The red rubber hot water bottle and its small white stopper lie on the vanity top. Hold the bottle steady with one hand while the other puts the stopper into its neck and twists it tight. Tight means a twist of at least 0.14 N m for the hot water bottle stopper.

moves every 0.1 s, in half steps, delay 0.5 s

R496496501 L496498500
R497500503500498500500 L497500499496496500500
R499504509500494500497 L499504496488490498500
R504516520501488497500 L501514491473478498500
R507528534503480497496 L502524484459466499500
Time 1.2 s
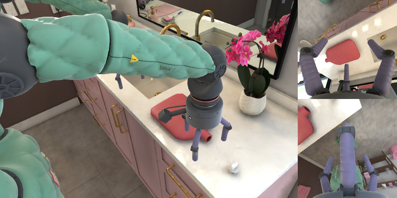C540 R522626349500600500556500417102e451531309 L464634441500600500444500583102e387533428

R510538546502474495500 L503532480444454501500
R513542553502470495500 L506536476437446504500
R513544555502468495500 L506538476434442507500
R514546557502468495495 L507538475435438509500
R513548555501468493500 L505538474434436514500
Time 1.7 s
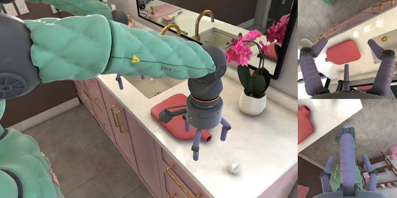C540 R522628351500600500559500420097e453532311 L465636440500600492438507578102e388535431

R513548555501468493497 L507536475435436515500
R513546555501468493500 L506536476437436519500
R514546557501466493497 L508534477437436521500
R516546556501466493500 L506534478437438525500
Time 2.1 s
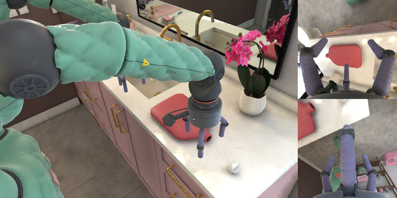C540 R525635359502600502572500430094e457537316 L466642436505592461418526552102e390544439

R516548556501468493500 L507534480435440526500
R515548554501468493500 L507532480435442526500
R515548554501468493495 L508532482434442524500
R513546555501468493500 L508532482432442523500
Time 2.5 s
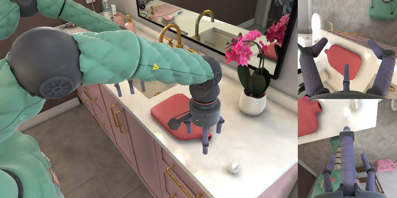C540 R528643368505600503583498444086e460543322 L467648433516574435405529510102e390554446

R513546555501468493497 L509532484431444521500
R513546555501466493500 L509532484430444519500
R515548554501466493497 L509530485431444517500
R515548554501468491500 L509530485432442512500
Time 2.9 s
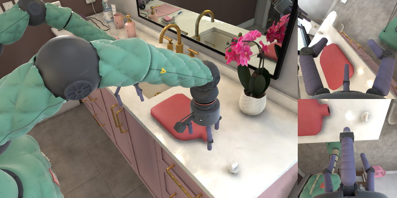C540 R531651377507600504592495460083e464550328 L469654429531552420405511470102e390564453

R515548554501468491500 L508530488432440508500
R515546554499468492500 L508530488433436505500
R515544552499468492497 L509530490434434503500
R513538544500474494500 L509532490439432499500
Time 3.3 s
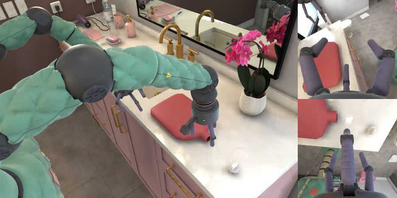C540 R533659386510599507597492477076e467557334 L471660427551526418419483444102e389575457

R509528533500480494500 L508534493445428496500
R506518521500488496500 L506534493450426494500
L506534493454426493500
L501530493461434494500
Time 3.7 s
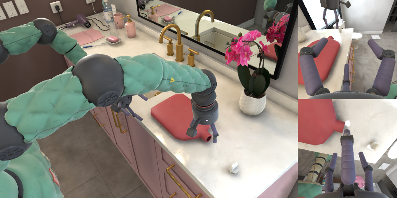C540 R536667395512599508599488495073e469566341 L472665425575501434441455432102e388587459

L500524494472448494500
L499514496481466495500
hold
hold
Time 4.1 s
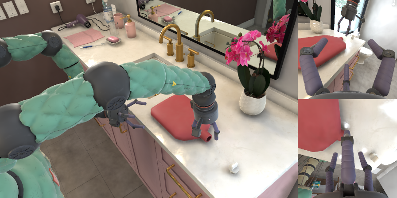C540 R538672400514599509599485506072e469571344 L474670424594484470467435432102e392598454

L497496499
L497496499500498500500
hold
R497496499
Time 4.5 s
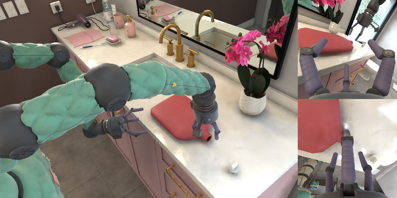C540 R538672401514599509599485506072e469571344 L475674423598479499483425437102e398605448

hold
hold
hold
R496492500 L497494499
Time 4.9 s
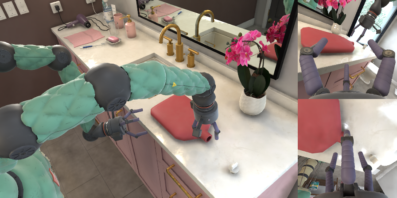C540 R538672401514599509599485506072e469571344 L475674423598478501484424437102e398605447

R495492498 L497492499
hold
hold
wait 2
R498504501
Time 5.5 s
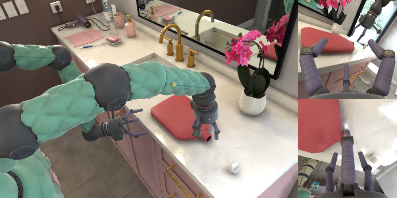C540 R538672401514598509599485506072e469571344 L475674423598478501484424437102e398605447

R499514503500498500500
R501530504
R504542505
R504548505
R504548505
R503538503
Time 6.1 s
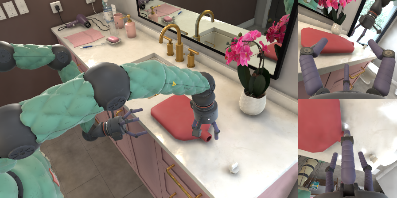C540 R538672401514599509599485506072e469571345 L475674423598478501484424437102e398605447

R503526501
R501512502
hold
hold
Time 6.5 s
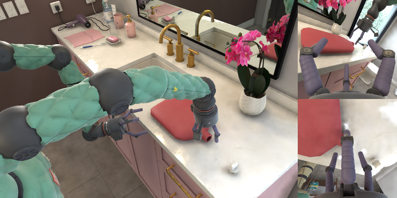C540 R539679401514599509599485507072e471578346 L475674423598478501484424437102e398605447

R497498499502500499460
R497496499502500499460
R497496497500500500460
hold
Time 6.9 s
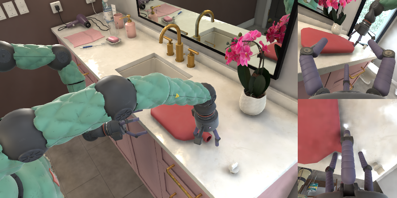C540 R539684402514599509599485507072e471581347 L475674423598478501484424437102e398605447

hold
R497496499500500500460
R497496499500500500460
R497496499500500500490
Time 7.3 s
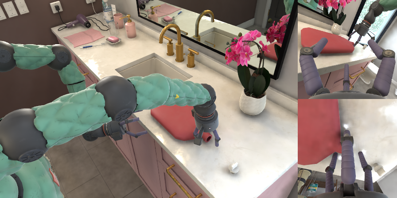C540 R540684402514598510599485507071e471581347 L475674423598478501484424437102e398605447

R497496499500500500490
R497496499500500500490
hold
hold
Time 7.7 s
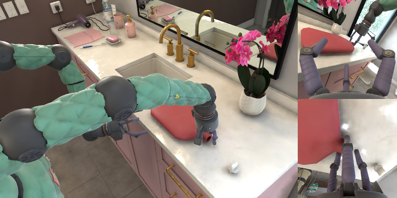C540 R539684402514599510599485507045e471581347 L475674423598478501484424437102e398605447

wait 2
R496486500 L502496499
R492472501 L506496498
R486448503 L513494499
R480426504502502499500 L517492500
R475410508 L522490500
R470402510 L526488500
R467404515 L526488500
R469408519 L526490500
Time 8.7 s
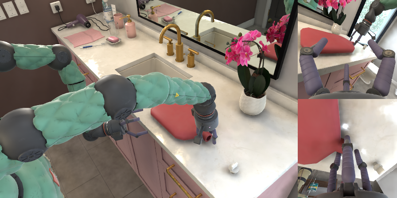C540 R539681402514599509599485507045e471578347 L476674423598478501484424437102e399604447

R473426518 L520492501
R479444513 L515494500
R485466506
hold
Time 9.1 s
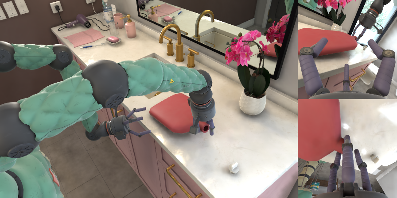C540 R535667404515598510599484506045e467567345 L480672423598478501484424437102e401603445

hold
hold
hold
L506496498501500497500
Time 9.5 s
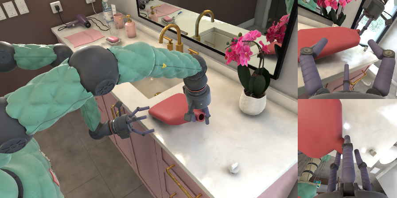C540 R532658406515598510599484506045e465560345 L483672423598478501484424437102e403603443

L518496497503498497500
L536494494504496494500
L551494492503494492500
L560490493
L561486497502496495500
L560482500
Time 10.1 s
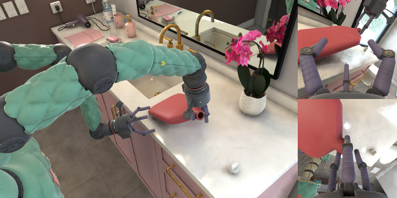C540 R531657406515598510599484506044e464560345 L484672423597478501484424437102e403603443

L557482503
L546484501
L532486500
R496494500 L517490500
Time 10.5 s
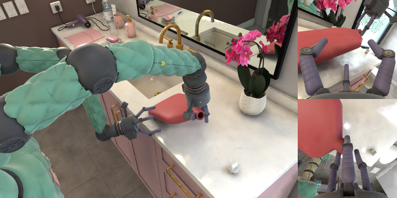C540 R532657406515598510599485506044e464560345 L492671422597474503482426435102e408605437

hold
hold
L498496501500500500460
L498496501500500500460
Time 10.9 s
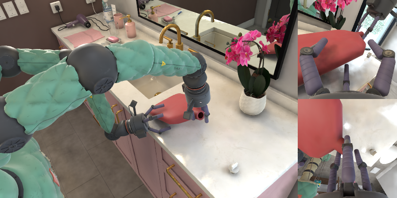C540 R532657406515598510599485506044e464560345 L501669422596473504482427435102e411604434

L497496499500500500460
hold
hold
L497498499500500500460
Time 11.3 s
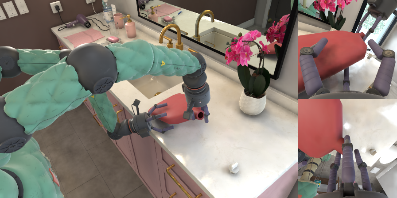C540 R531657406515598510599485506044e464560345 L503668422596473504482426435102e412604434

L497498499500500500460
L497498499500500500460
L497498499500500500460
L497498499500500500460
L497498499498500501460
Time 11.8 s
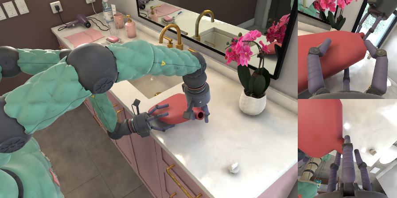C540 R531657406515598510599485506044e464560345 L503668422596474504482426435070e412604434

hold
hold
hold
hold
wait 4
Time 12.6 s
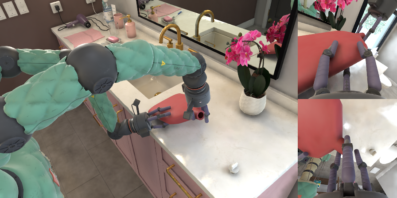C540 R532657406515598510599484506044e464560345 L503668423596474505483427434055e412604434

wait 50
R496496500498500501512
hold
hold
hold
L497496499500500500460
L498494501499500498460
R500496494 L498494501499500498460
R505492485 L496494501
R515490468 L493492503495502498500
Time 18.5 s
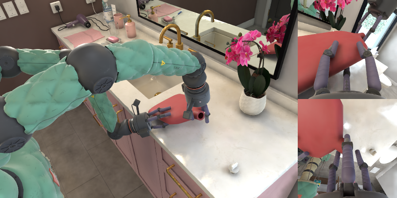C540 R531657407515598509599485506057e464560345 L503669422597474504483427434053e412604434

R527488448501500502500 L487484510490504496500
R540496428498500505500 L479476517482508492500
R551510408495498509500 L470466527474512489500
R557528395491498510500 L462458535467516487500
R562542387490496513500 L458454541462520487500
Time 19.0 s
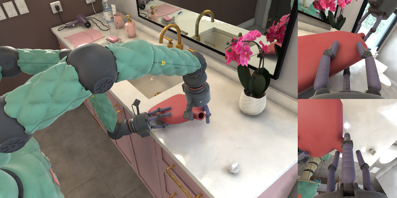C540 R532657405515598509599485506057e465560344 L503669422596474504483426435052e412604434

R561550385490496513500 L457454543460522486500
R562550387491496515500 L455454544458524487500
R555544400492496512500 L456456541459524489500
R541534421493498509500 L457456537459526489500
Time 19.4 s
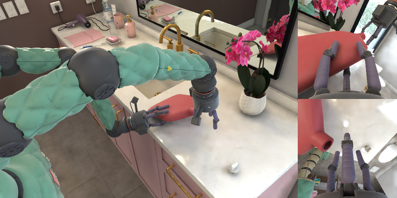C540 R539657394512599508599488507057e469562339 L499665425595470501476421443052e409602438

R524522447494498507500 L461460531464522491500
L468468523471518492500
R501500487 L478476515481512495500
hold
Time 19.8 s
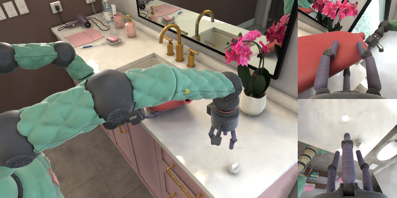C540 R549665376504600503599496509057e475575334 L493658432593463497465415462053e403599445

hold
L496494501497502497500
hold
hold
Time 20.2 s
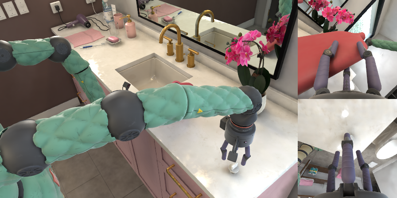C540 R554669368500600500599500511057e477581333 L488652437591458493458411482054e399596450

hold
hold
hold
hold
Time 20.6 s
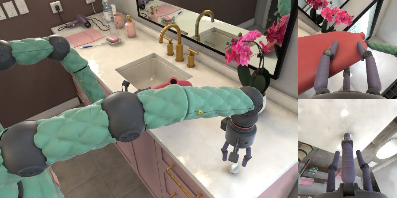C540 R554669367500600500599500511057e477581333 L487651438590457493456411485054e399596450

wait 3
R497504499500502500500
R497514499500506500497
R497528499500510500500
R498538501501514497487
R498544501
R497544499500508500482
R496536500500504500500
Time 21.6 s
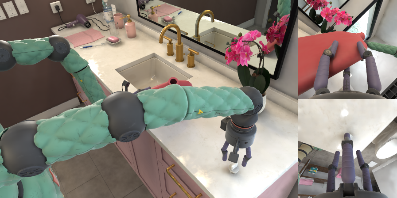C540 R554669368500600500599500510057e477582333 L487651438590457493456411486054e399597450

R497522499
R496510500
hold
R496498500
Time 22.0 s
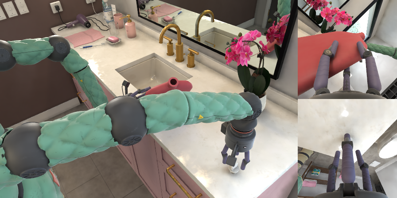C540 R554676368500600500600500504041e478587334 L487651438590457493456411486054e399597450

R496496500500500500461
R496496500
hold
hold
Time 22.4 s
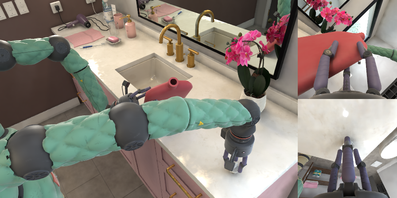C540 R554680368500600500600500503039e478590334 L487651438590457493456411486054e399597450

hold
hold
hold
hold
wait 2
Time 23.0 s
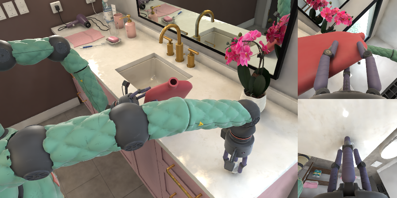C540 R554680368500600500600500503039e478590334 L487651438590456492456411486054e399597450

hold
L498496501498500501500
hold
hold
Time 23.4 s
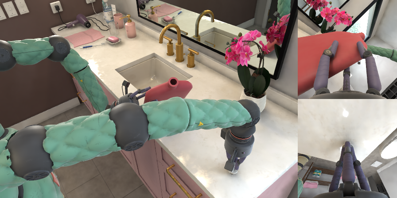C540 R554680368500600500600500503009e478590334 L487651438590456492456411486054e399597450

hold
hold
hold
hold
R493496499
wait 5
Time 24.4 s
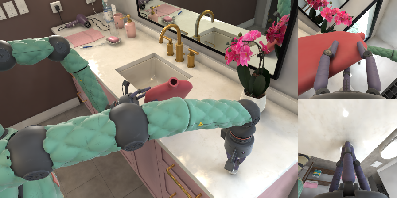C540 R554680368500600500600500503009e478590334 L487651438590457493456411486054e399596450

hold
hold
hold
R496496500500500500510
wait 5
R497494499499500498525
R497492499
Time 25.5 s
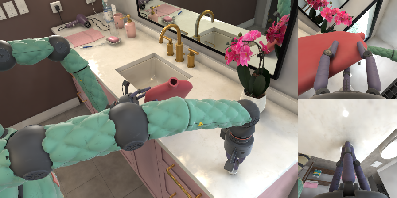C540 R554681368500600500600500503009e478590334 L487651438590457493456411486054e399596450

R496486500500500500530
R496468500500498500500
R496450500500494500500
R493440499500482500500
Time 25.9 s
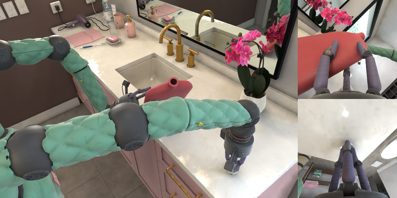C540 R554681368500600500600500503021e478590334 L487651438590457493456411486054e399596450

R490444497500468500500 L496496500
R490458496500452500500
R489474494500440500500
R488484492500434500500
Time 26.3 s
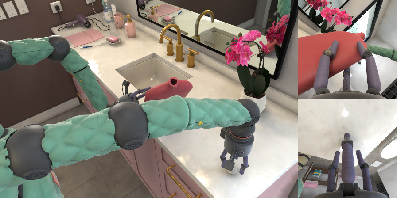C540 R554678368500600500600500503056e478587334 L487651438590457493456411486054e399596450

R491490493500436500500
R491492493500446500500
R491494495500460500500
hold
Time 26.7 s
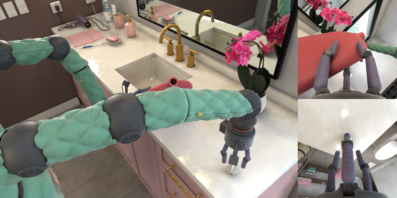C540 R553670367500600500598500521056e477581332 L487651438590457493456411486054e399596450

R493494499500488500500
hold
R496496500
hold
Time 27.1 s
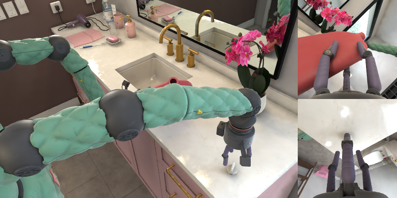C540 R552670366500600500585500552056e477578331 L487651438590457493456411486054e399596450

hold
hold
hold
hold
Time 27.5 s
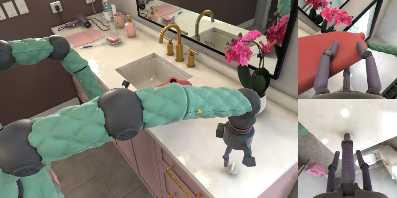C540 R552669366500600500581500559056e477578331 L487651438590457493456411486054e399596450

hold
R496498500
R496504500500504500500
R496512501500508500497
R496526501500514500500
R496538501500518500500
R498544501499516498500
R498544501499512498484
R496532501
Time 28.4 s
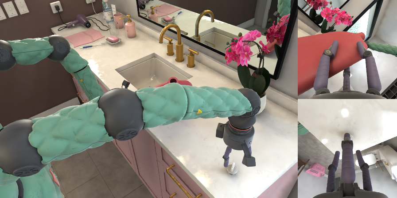C540 R552670366500600500582500558056e477579331 L487651438590457493456411486054e399596450

R496522500
R496510500
R497502499502500499500
hold
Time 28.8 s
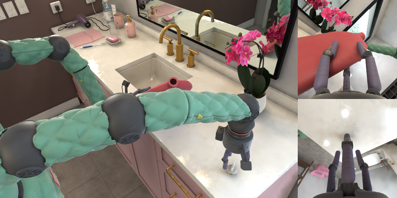C540 R552676367500600500586500551051e477584332 L487651438590457493456411486054e399596450

R496498500500500500461
R496496500500500500500
hold
hold
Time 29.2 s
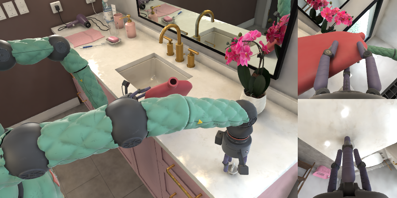C540 R552680367500600500587500549039e478586332 L487651438590457493456411486054e399596450

hold
hold
hold
hold
hold
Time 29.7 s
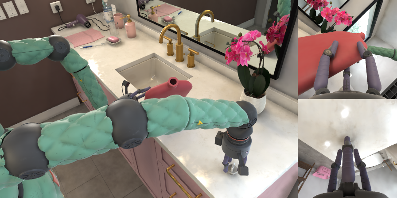C540 R552680367500600500587500549038e478586332 L487651438590457493456411486054e399596450

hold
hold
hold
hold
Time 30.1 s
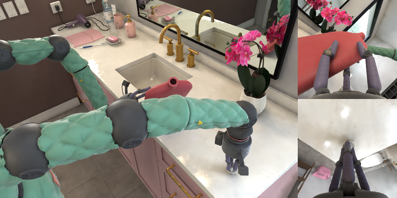C540 R552680367500600500587500549012e478586332 L487651438590457493456411486054e399596450

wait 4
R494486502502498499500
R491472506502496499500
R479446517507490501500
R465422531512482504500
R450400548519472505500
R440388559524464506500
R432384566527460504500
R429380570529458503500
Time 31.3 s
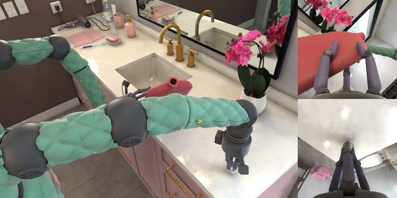C540 R551677368500600501586499551012e477583332 L487651438590457493456411486054e399596450

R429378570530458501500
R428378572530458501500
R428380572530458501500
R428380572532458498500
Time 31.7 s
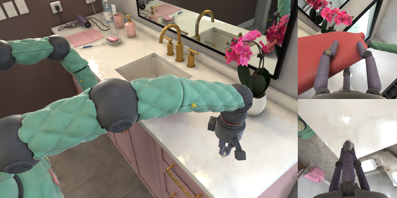C540 R543662376497599512576494564014e473567330 L487651438590457493456411486054e399596450

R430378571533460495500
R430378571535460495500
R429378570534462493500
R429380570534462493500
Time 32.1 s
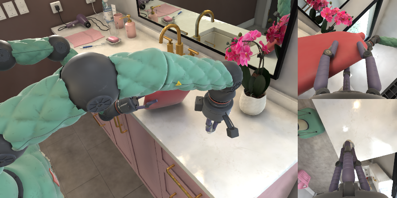C540 R533643387493596527560483578014e467553327 L487651438590457493456411486054e399596450

R433396568531466492500
R440418565527470491500
R453458560521478494500
R467494552514486497500
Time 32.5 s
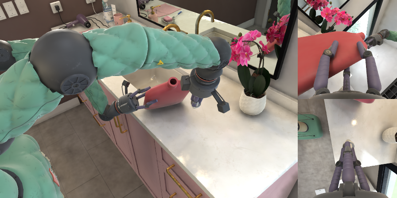C540 R522625399488590541541467585012e460542326 L487651438590457493456411486054e399596450

R477518539
R485524528
R491516515
hold
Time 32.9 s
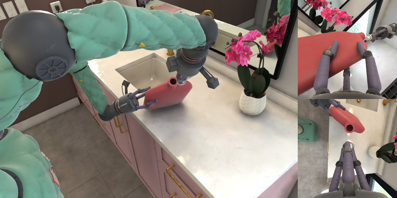C540 R513611409484584552525452584012e455536325 L487651438590457493456411486054e399596450

hold
hold
hold
hold
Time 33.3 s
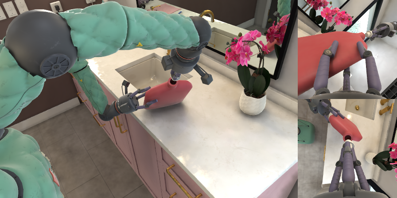C540 R510614415483582554522450584012e455538328 L487651438590457493456411486054e399596450

hold
R499498498
hold
hold
R499496498
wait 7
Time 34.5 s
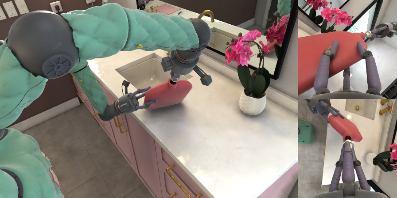C540 R510615415483582554522450583012e456538328 L487651438590457493456411486054e399596450

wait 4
R496500500
R494502502499500498500
R491506506
R492508507
R492510507
R492510507
R494510507
R494508507
R495510509
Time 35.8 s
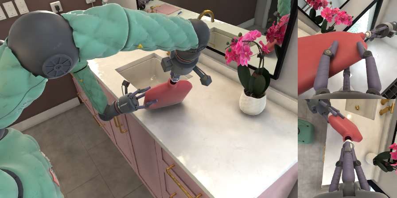C540 R510616416483583554522450584012e456538329 L487651438590457493456411486054e399596450

R495508509
R495510509
R494510507
R494510507
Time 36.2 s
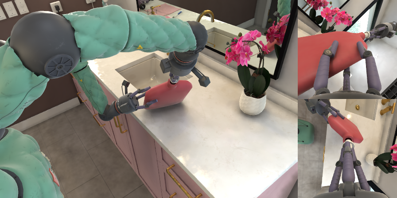C540 R509618417483583554522450584012e456539330 L487651438590457493456411486054e399596450

R494510507
R494510507
R495510509
R495510509
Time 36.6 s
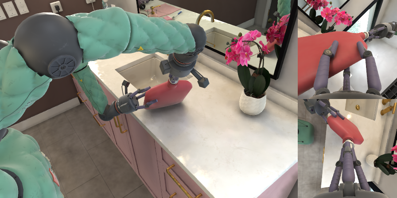C540 R509620418483583554522450584012e456540331 L487651438590457493456411486054e399596450

R493512509
R497496499 L497496499500500500500
hold
hold
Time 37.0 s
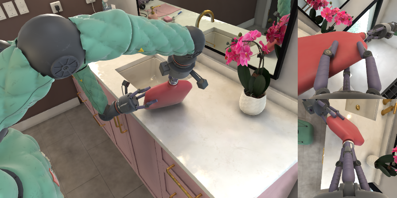C540 R508622420483583554522450584012e457541332 L487651438590457493456411486054e399596450

hold
hold
hold
hold
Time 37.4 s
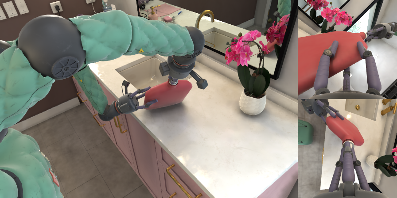C540 R508622420484583554522450584012e457541332 L487651438590457493456411486054e399596450

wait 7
R497498499496520512500
R497496499492542527500
R496496501486570546500
R496496501482592561500
R499496503478604569500
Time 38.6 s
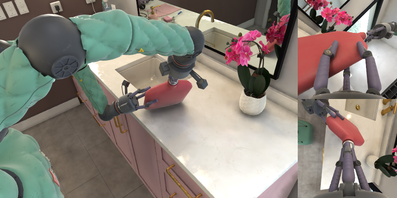C540 R508622420484583554522450584012e457540332 L487651438590457493456411486054e399596450

R499496503478610574500
R499496503477612576500
R498496501477614576500
R500496500477616576500
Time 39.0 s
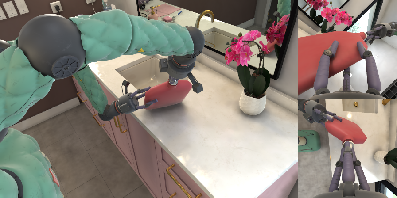C540 R508622420484583554556463574012e457540332 L487651438590457493456411486054e399596450

R500498500477614576500
R500498500478614578500
R500498500478614578500
R499498498478614578500
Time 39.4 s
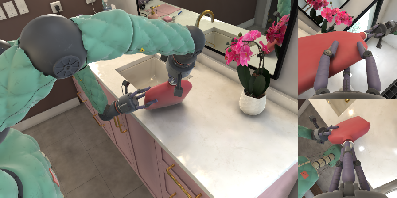C540 R509622420483583554596501527012e457541332 L487651438590457493457411486054e399596450

R499498498478614578500
R499498498478614578500
R499498498478614578500
R499500496477616576500
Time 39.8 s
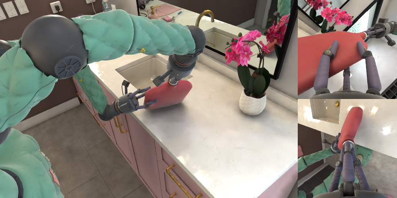C540 R509622421483582554584540465012e457541332 L487651438590457493457411486054e399596450

R499500496477616576500
R497500497477616576500
R497500497477616576500
R496498495477614576500
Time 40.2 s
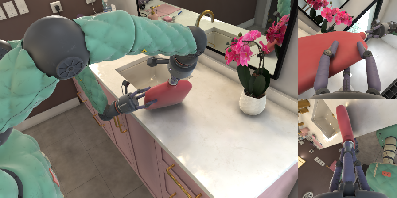C540 R510622420483582554526557422012e458542332 L487651438590457493456411486054e399596450

R496498495477614576500
R494498496477614576500
R495498498477614576500
R495498498477614576500
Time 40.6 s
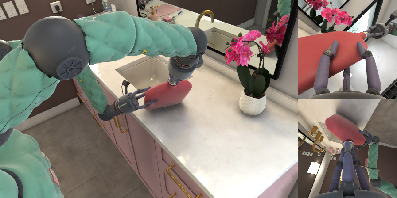C540 R510622420483582554452541423012e458542332 L487651438590457493456411486054e399596450

R493498499477614576500
R493496499477616576500
R493496499476612574500
R493496499479600567500
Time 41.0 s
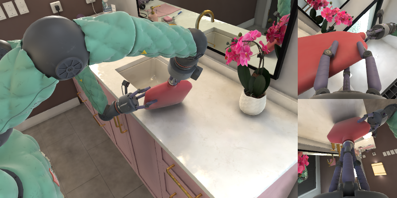C540 R510623420483582555406503467012e458541332 L487651438590457493456411486054e399596450

R494496500483582554529
R496496500488554535500
hold
hold
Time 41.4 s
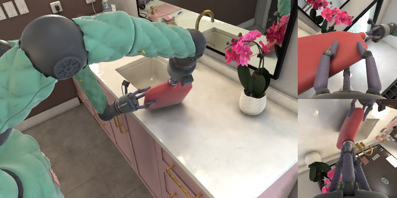C540 R509623419484582555412463529012e457540331 L487651438590457493456411486054e399596450

hold
hold
R497496499501496497500
R497496499506480487500
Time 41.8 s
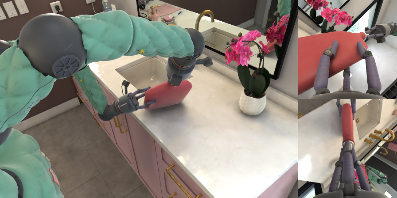C540 R509623420484583554439449560029e457540331 L487651438590457493456411486054e399596450

R498496501508458473500
R500496500514428454500
R500496500518404439500
R498496501523390428500
R498494501523384424500
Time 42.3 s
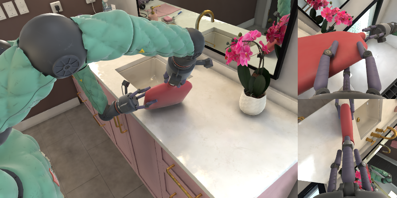C540 R509623420484583554439449561041e457540331 L487651438590457493456411486054e399596450

R498494501524380421500
R498496501524380421500
R497498499524380421500
R497496499524380421500
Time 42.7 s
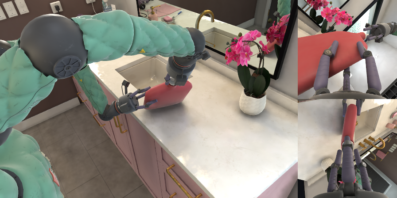C540 R509623420483583554411464527041e457541332 L487651438590457493456411486054e399596450

R497496499524380421500
R497496499524378419500
R497498499524378421500
R497496499524380421500
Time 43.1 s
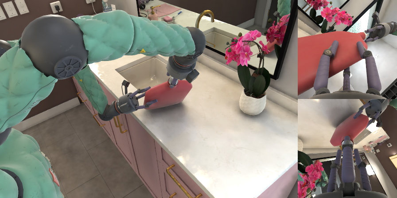C540 R509622420483582554407506463041e457541332 L487651438590457493456411486054e399596450

R497496499524380421500
R497496499526380420500
R497496499526378420500
R497496497524380421500
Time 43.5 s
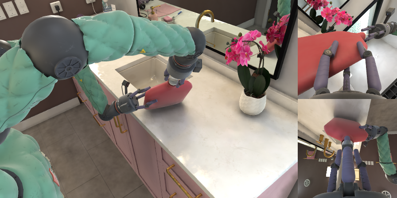C540 R509622420484583554460544420041e457541332 L487651438590457493456411486054e399596450

R497498497524380419500
R494498496524382421500
R494498496521392429500
R496498495518408439500
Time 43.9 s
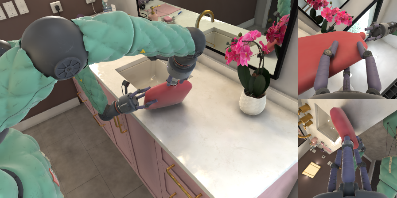C540 R509622420483582554537556426041e457541332 L487651438590457493456411486054e399596450

R496498495514430454500
R497498497510450466500
R497498497505470481500
hold
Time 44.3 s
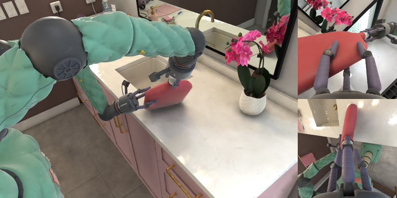C540 R509622420484582554591534477041e457541332 L487651438590457493456411486054e399596450

hold
hold
hold
hold
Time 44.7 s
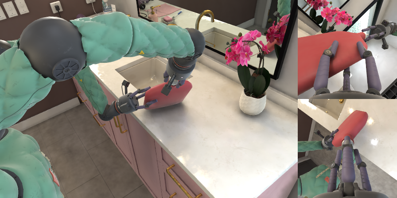C540 R509623419484582554598510515041e457541331 L487651438590457493456411486053e399596450

hold
hold
hold
R500496500
R500496500502500499460
R500496500
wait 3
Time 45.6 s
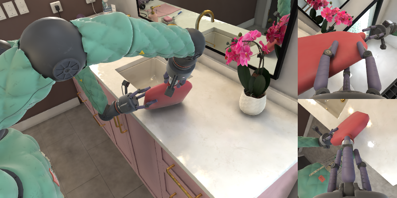C540 R509623419483583554598507519041e457542332 L487651438590457493456411486053e399596450

hold
hold
hold
hold
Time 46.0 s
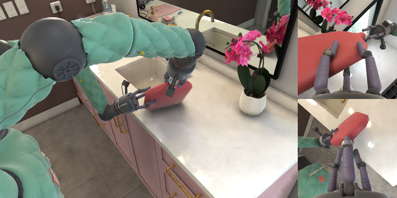C540 R509623420483582555598507519029e457542332 L487651438590457493456411486053e399596450

hold
R497496499500500500500
hold
hold
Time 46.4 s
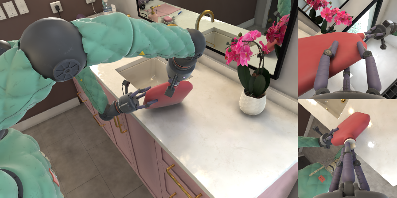C540 R509623419483582554598507520009e457542332 L487651438590457492456411485053e399596450

hold
R497496499
hold
hold
hold
R497496499500500500532
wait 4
R497498499
hold
hold
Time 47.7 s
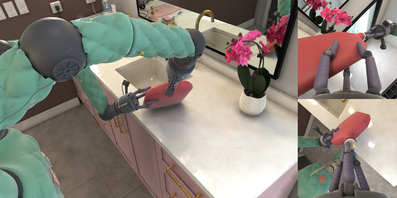C540 R508623420482582554598508520009e457542332 L487651438590457492456411485053e399596450

hold
hold
hold
hold
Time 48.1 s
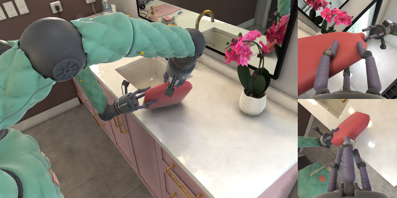C540 R508623420483582554598508520041e457542332 L487651438590457492456411485053e399596450

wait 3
R504498499504486488500
R507498497506470478500
R510498498507458469500
R507498497509456468460
R504498499506466478500
hold
R499498498502492495500
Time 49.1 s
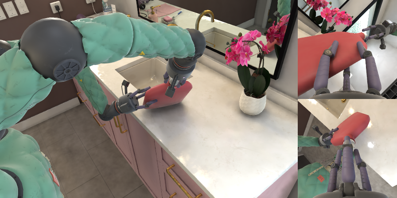C540 R509623420483582555597503526041e457542332 L487651438590457492456411485053e399596450

hold
hold
hold
hold
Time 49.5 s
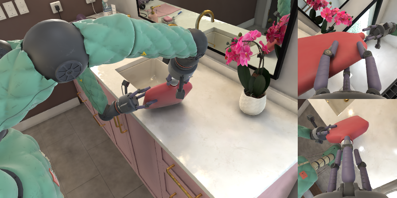C540 R510623419483582554589489544041e458543332 L487651438590457493456411485053e399596450

hold
hold
hold
hold
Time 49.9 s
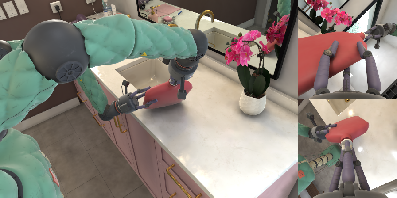C540 R510623419483582555589488545012e458543332 L487651438590457493456411485053e399596450

R497496499494520513500
R497496499490544528500
R495496498485574549500
R495496498480598564500
R493496499478612574500
R494496500477618576500
R494494500478622578500
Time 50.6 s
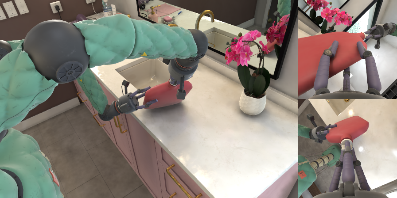C540 R510623419483582554593494537012e458543332 L487651438590457493456411485053e399596450

R494494502476622579500
R494494502476624581500
R495494504478624580500
R497494503478624580500
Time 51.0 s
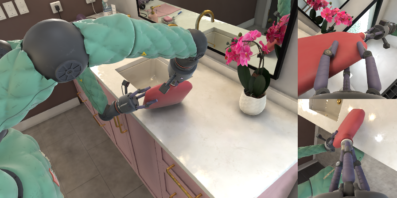C540 R510623419483583554593531482012e457542332 L487651438590457493456411485053e399596450

R498494505478624578500
R500494504478624578500
R500494504478624578500
R501494504478624578500
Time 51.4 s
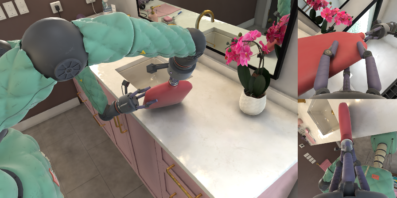C540 R509623420483583553541555427012e457542332 L487651438590457492456411485053e399596450

R501496504478624578500
R503496501478624578500
R503496501476624579500
R504498500476624579500
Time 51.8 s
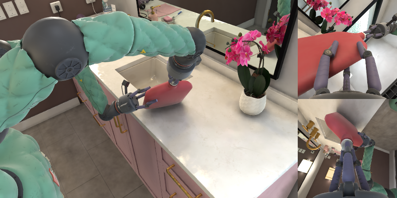C540 R509623420483583554463545419012e457542333 L487651438590457493456411485053e399596450

R504498500476624579500
R504498499476622579500
R504498499477620576500
R502498499479606567500
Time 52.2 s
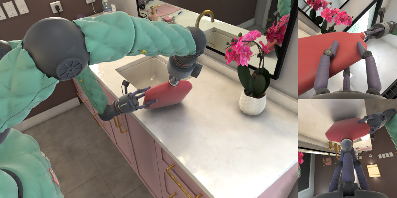C540 R509622421483582554408507461012e458542333 L487651438590457493456411485053e399596450

R502498499483588554529
R499498498488558535500
hold
hold
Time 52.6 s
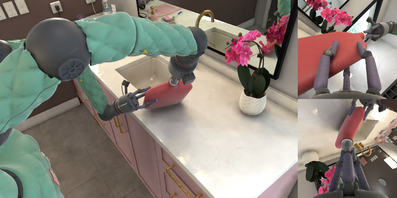C540 R510623421483582554411464526012e458543333 L487651438590457493456411485053e399596450

hold
hold
hold
R497496499
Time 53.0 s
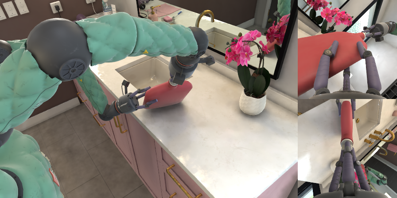C540 R511623421483583554438449560013e458543333 L487651438590457493456411485053e399596450

R497496499502498499500
R497496499504482488500
R495496498509460475500
R495496498514432455500
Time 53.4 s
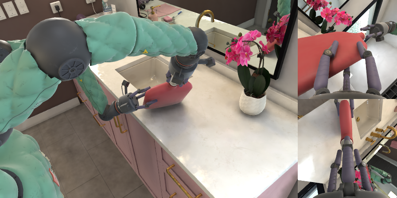C540 R511623421484583554440449561041e458542333 L487651438590457492456411485053e399596450

R492496497517412441500
R494498496521398433500
R494498496521392429500
R497500497522390426500
R497498497522388426500
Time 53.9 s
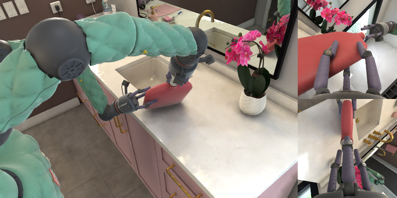C540 R510623421484582554425454547041e458542333 L487651438590457493456411485053e399596450

R497498499522388426500
R497496499522388426500
R497496499522388426500
R497496499522388426500
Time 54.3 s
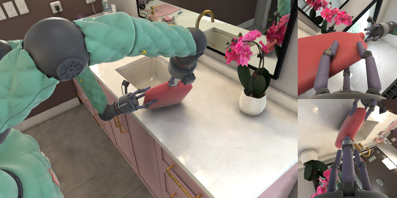C540 R510623420484582554401486492041e458542332 L487651438590457493456411485053e399596450

R497496499522388426500
R497496499522388426500
R497496499522388426500
R495496498523390428500
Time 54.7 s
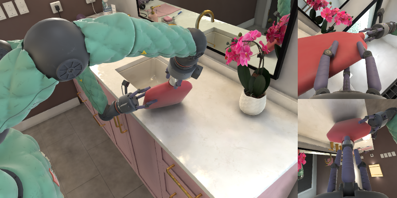C540 R510623420484582554427527437041e458542332 L487651438590457493456411485053e399596450

R493498499520402436500
R492498497516416444500
R495498498513436456500
R495496498509454468500
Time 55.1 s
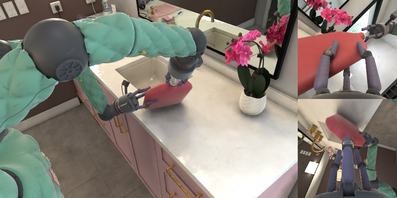C540 R510623420484582554491553416041e457543332 L487651438590457493456411485053e399596450

R497496499506472483500
R497496499
hold
hold
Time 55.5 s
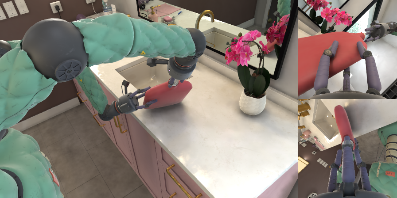C540 R509623420484582554548555431041e457542332 L487651438590457493456411485053e399596450

hold
hold
hold
hold
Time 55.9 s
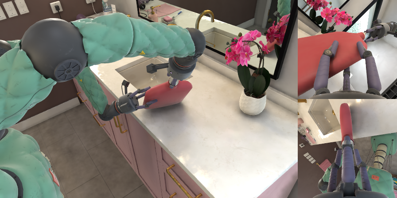C540 R509623420484582554560552439041e457542332 L487651438590457493456411485053e399596450

hold
R495498498
R495498498500500500460
hold
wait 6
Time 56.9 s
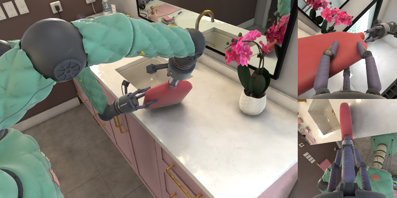C540 R509623420483582554560552439037e457542332 L487651438590457493456411485053e399596450

hold
hold
R497496499496518510500
R497496499493540525500
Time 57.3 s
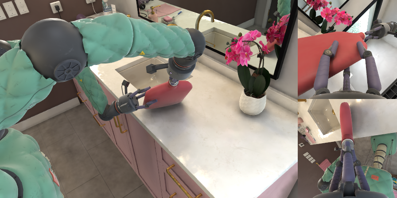C540 R509623420483582554560552439012e457542332 L487651438590457492456411485053e399596450

R498496501487568542500
R498496501482588557500
R501496502479602567500
R501496502479608571500
R502496499479612571500
R502496499479612571500
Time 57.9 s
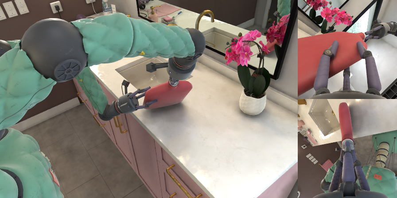C540 R509623420483582554548555432012e457542332 L487651438590457492456411485053e399596450

R502498499479612571500
R502498499479612571500
R502498499479612571500
R502498499477612572500
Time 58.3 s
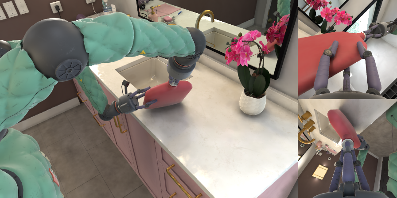C540 R509623421483583554485552416012e457543333 L487651438590457492456411485053e399596450

R501498497477612572500
R501498497476612570500
R500500496479602565500
R500500496482590557500
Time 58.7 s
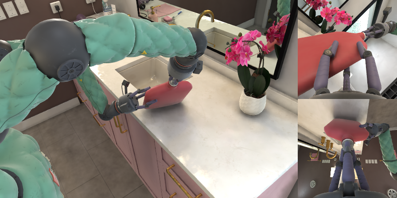C540 R510623421482582554424523440012e458543333 L487651438590457492456411485053e399596450

R499500496484574547500
R499498496487560538500
R499498496490548530500
R499498498492538523500
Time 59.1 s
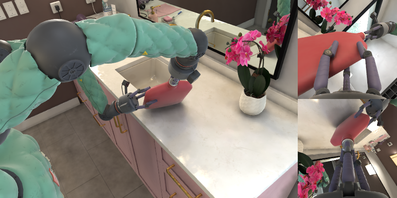C540 R510623421483582554402483495012e458543333 L487651438590457492456411485053e399596450

hold
R499496498497514508500
hold
hold
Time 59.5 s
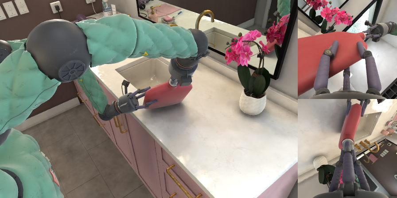C540 R510624420483582554415459534012e458543333 L487651438590457492456411485053e399596450

hold
hold
hold
hold
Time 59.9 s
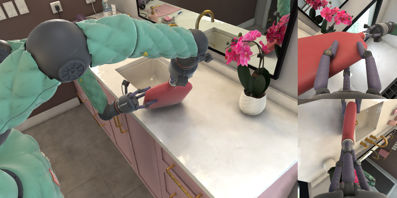C540 R510624420483582554424454546012e458543333 L487651438590457492456411485053e399596450

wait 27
R497496499499502498540
R497496499499502498540
R497498499499502498540
R497498499500502500540
R497498497500502500540
R497496499500500500540
R497496499500500500523
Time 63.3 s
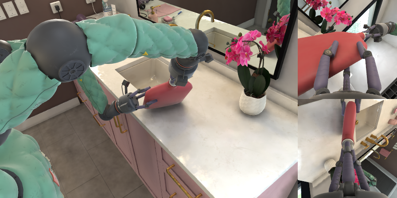C540 R510624420483582554424454546012e458543333 L487651438590457492456411485053e399596450

hold
hold
R501494491502498499500 L499498498501500502500
R507494484503494497500 L502498495505498502500
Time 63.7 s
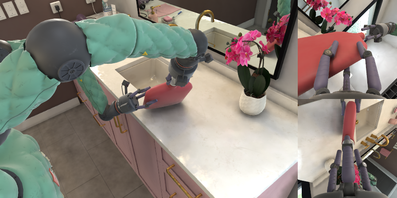C540 R510624420484582554425454547063e458543332 L487651438590457492456411485053e399596450

R516496474503484492500 L506500489510496504500
R524502469500474485500 L511504485515494505500
R528514467496460474500 L515506483517492506500
R527522472492450464500 L516508481519490505500
R524530475490442459500 L518508480519490505500
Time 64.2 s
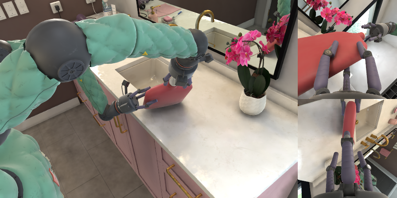C540 R511623419483582555424454546067e458543332 L487651438590457492456411484053e399596450

R526532479489440457500 L518510480519490505500
R524536480487438458500 L518512480519490505500
R527536481487436458500 L518514480519490505500
R524538480485436458500 L520516479521490504500
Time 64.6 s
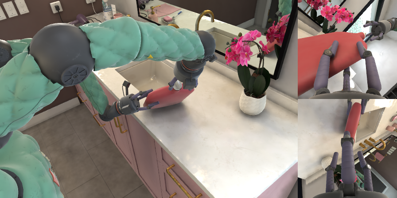C540 R515625415483585551412464531067e460545332 L489653435592461492460412475053e400595448

R525540481484436459500 L520518479521490504500
R525540481482436462500 L520518479521490504500
R523540482483434464500 L519518477519490505500
R526540483481434464500 L520520479519490505500
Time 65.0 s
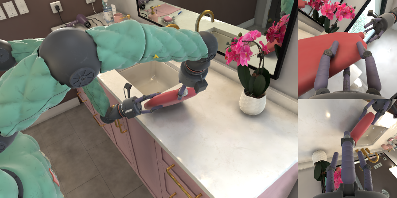C540 R520631412488591540401487500067e461548334 L492655432593465493465414463053e402596446

R526540483481434464500 L520522479519490505500
R524542484480434467500 L519522482519490503500
R524542484478434468500 L518524480519492505500
R523540487477436470500 L519524482519492503500
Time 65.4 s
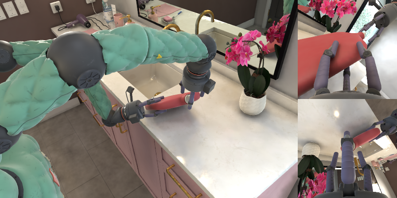C540 R524638409496596529407506465067e462551337 L496659429595469495470417452052e405597443

R521538487478440472500 L517524484517492504500
R517530489480452478500 L514520486514494503500
R512520493487464484500 L509514490510496503500
R505512496492480490500 L504506494
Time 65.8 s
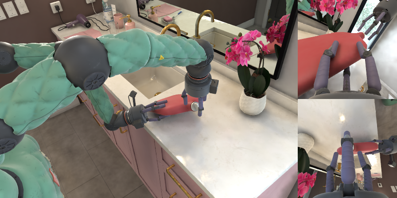C540 R528645406505598519428516433067e463554340 L499663426596472497476422442052e408599439

R501504497496490495500
R497500499 L499498498500500500500
hold
hold
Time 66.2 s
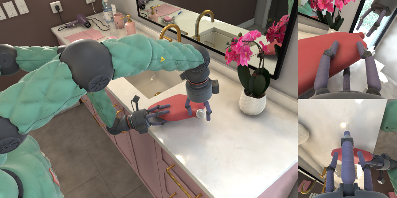C540 R532651404513599511452516413067e463557343 L502667424597475499480428434052e410602436

hold
R498500501
R500506500
R501514502
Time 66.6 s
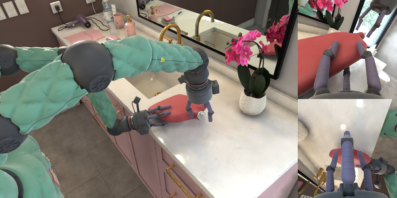C540 R532652404515598510457515411067e464557343 L503668423597475499481428433052e410602436

R503520501
R503520501
R500518500
hold
hold
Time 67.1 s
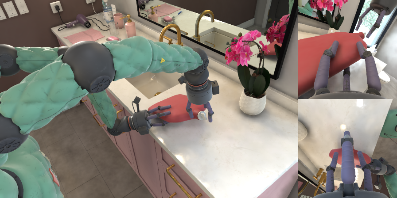C540 R533653404515598510457515411067e464558344 L503668423597475499481428433052e410602436

R497498499
R497496499500500500460
R497496499500500500460
R497496499500500500460
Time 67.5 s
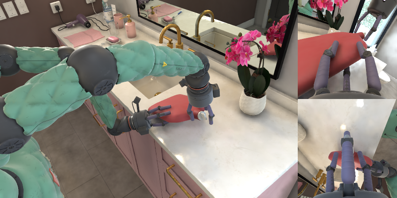C540 R533657405514598510457515411067e465561344 L503668423597475499481429433052e410602436

hold
R497496499499500498460
R497496499499500498460
R497496499499500498490
R497496499500500500490
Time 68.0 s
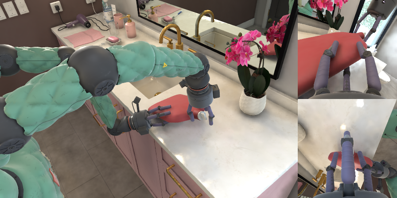C540 R533657405514598510457515411064e465561344 L503668423597475499481429433052e410602436

R497496499500500500490
hold
hold
hold
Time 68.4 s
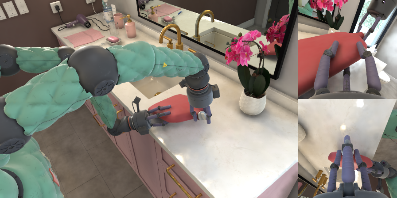C540 R533657405515598509457515411044e465561344 L503668423597475499481429433052e410602436

hold
hold
L497496499497500499539
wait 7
L492498501
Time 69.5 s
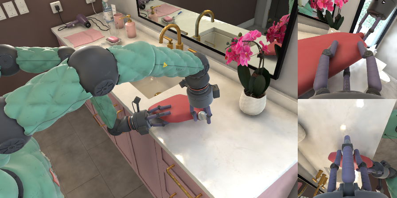C540 R533657405515598510457515411044e465561344 L503667423597475499481428433071e410602436

L481500501
R499500498 L463506500
R502508495 L440512500
R509526490 L422514499
R515546483 L412514501
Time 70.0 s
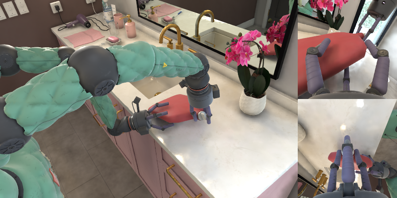C540 R533657405515598509457515411044e465561344 L502668423597475499481428434092e410602436

R522566480 L414504496
R524582480501500497500 L423490490
R525588481 L438472484
R522586485 L449458480
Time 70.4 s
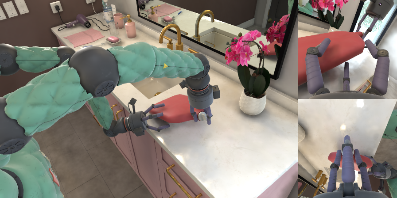C540 R534659404514598510457515411044e465562344 L495670423597475499481428433092e407603439

R518576491500500500500 L461454479
R513560495 L472458483
R507542497 L482470488
R504526499 L489482494
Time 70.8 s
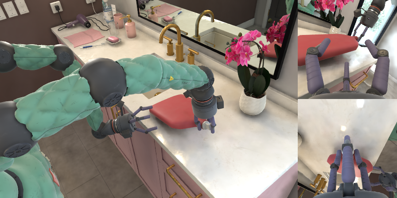C540 R538671401515598510458515411044e469571344 L482669422597475499481428434092e402602443

R502512499
hold
hold
hold
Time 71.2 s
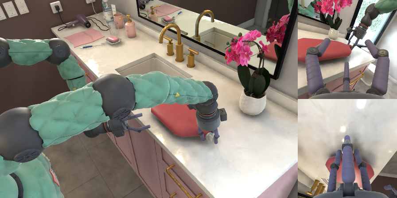C540 R541682400514598510458515410044e471580346 L477663419597475499481428434092e401596444

hold
R497496499500502500523
hold
hold
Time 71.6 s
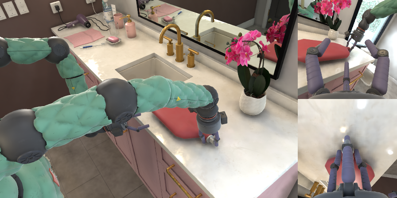C540 R541684400515598510458516410043e471582346 L477663419597475499481428434092e400595444

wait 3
R495490498
R494480496
R491460493
R487438488
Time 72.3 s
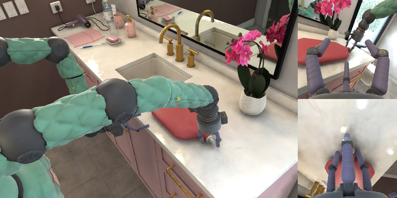C540 R541684400515598510458516411067e471582346 L477663419597475499481428434092e400595444

R482420477
R477410460
R474412441
R470418426
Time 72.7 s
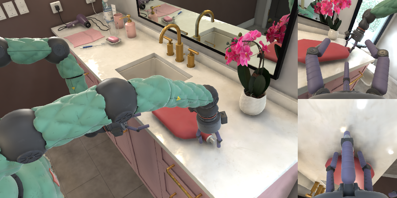C540 R541683400515598510458516411067e471580345 L477663419597475499481428434092e400595444

R472430425
R476446436
R483464457
R488480477
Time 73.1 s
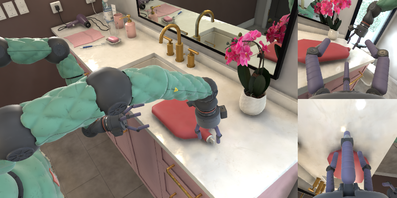C540 R539671396515598510458516411067e469567340 L477663419597475499481428434092e400595444

R494490490498500501500
hold
hold
hold
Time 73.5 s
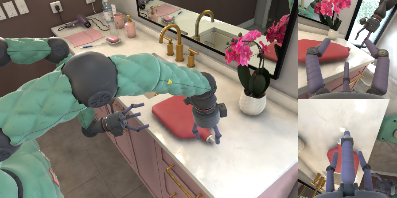C540 R535661385515598511458516411067e466555331 L477663419597475499481428434092e400596444

hold
hold
hold
hold
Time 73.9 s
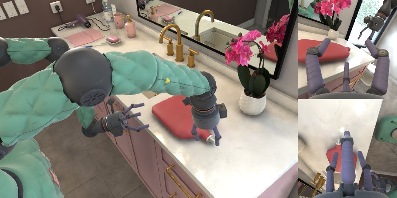C540 R534660383515598510458515411067e465555330 L477663419597475499481428434092e400596444

hold
hold
hold
hold
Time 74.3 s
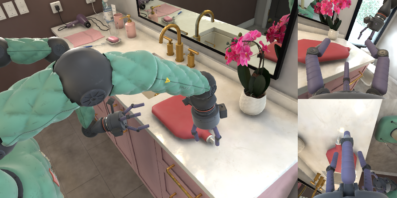C540 R534659383515598510458515411067e465555330 L477663419597475499481428434092e400595444

hold
hold
hold
hold
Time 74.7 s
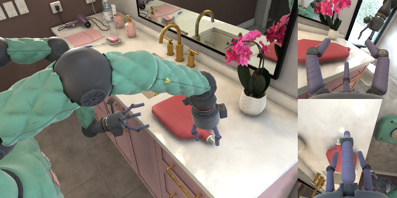C540 R534659383515598510458515411067e465555330 L477663419597475499481428434092e400595444

done
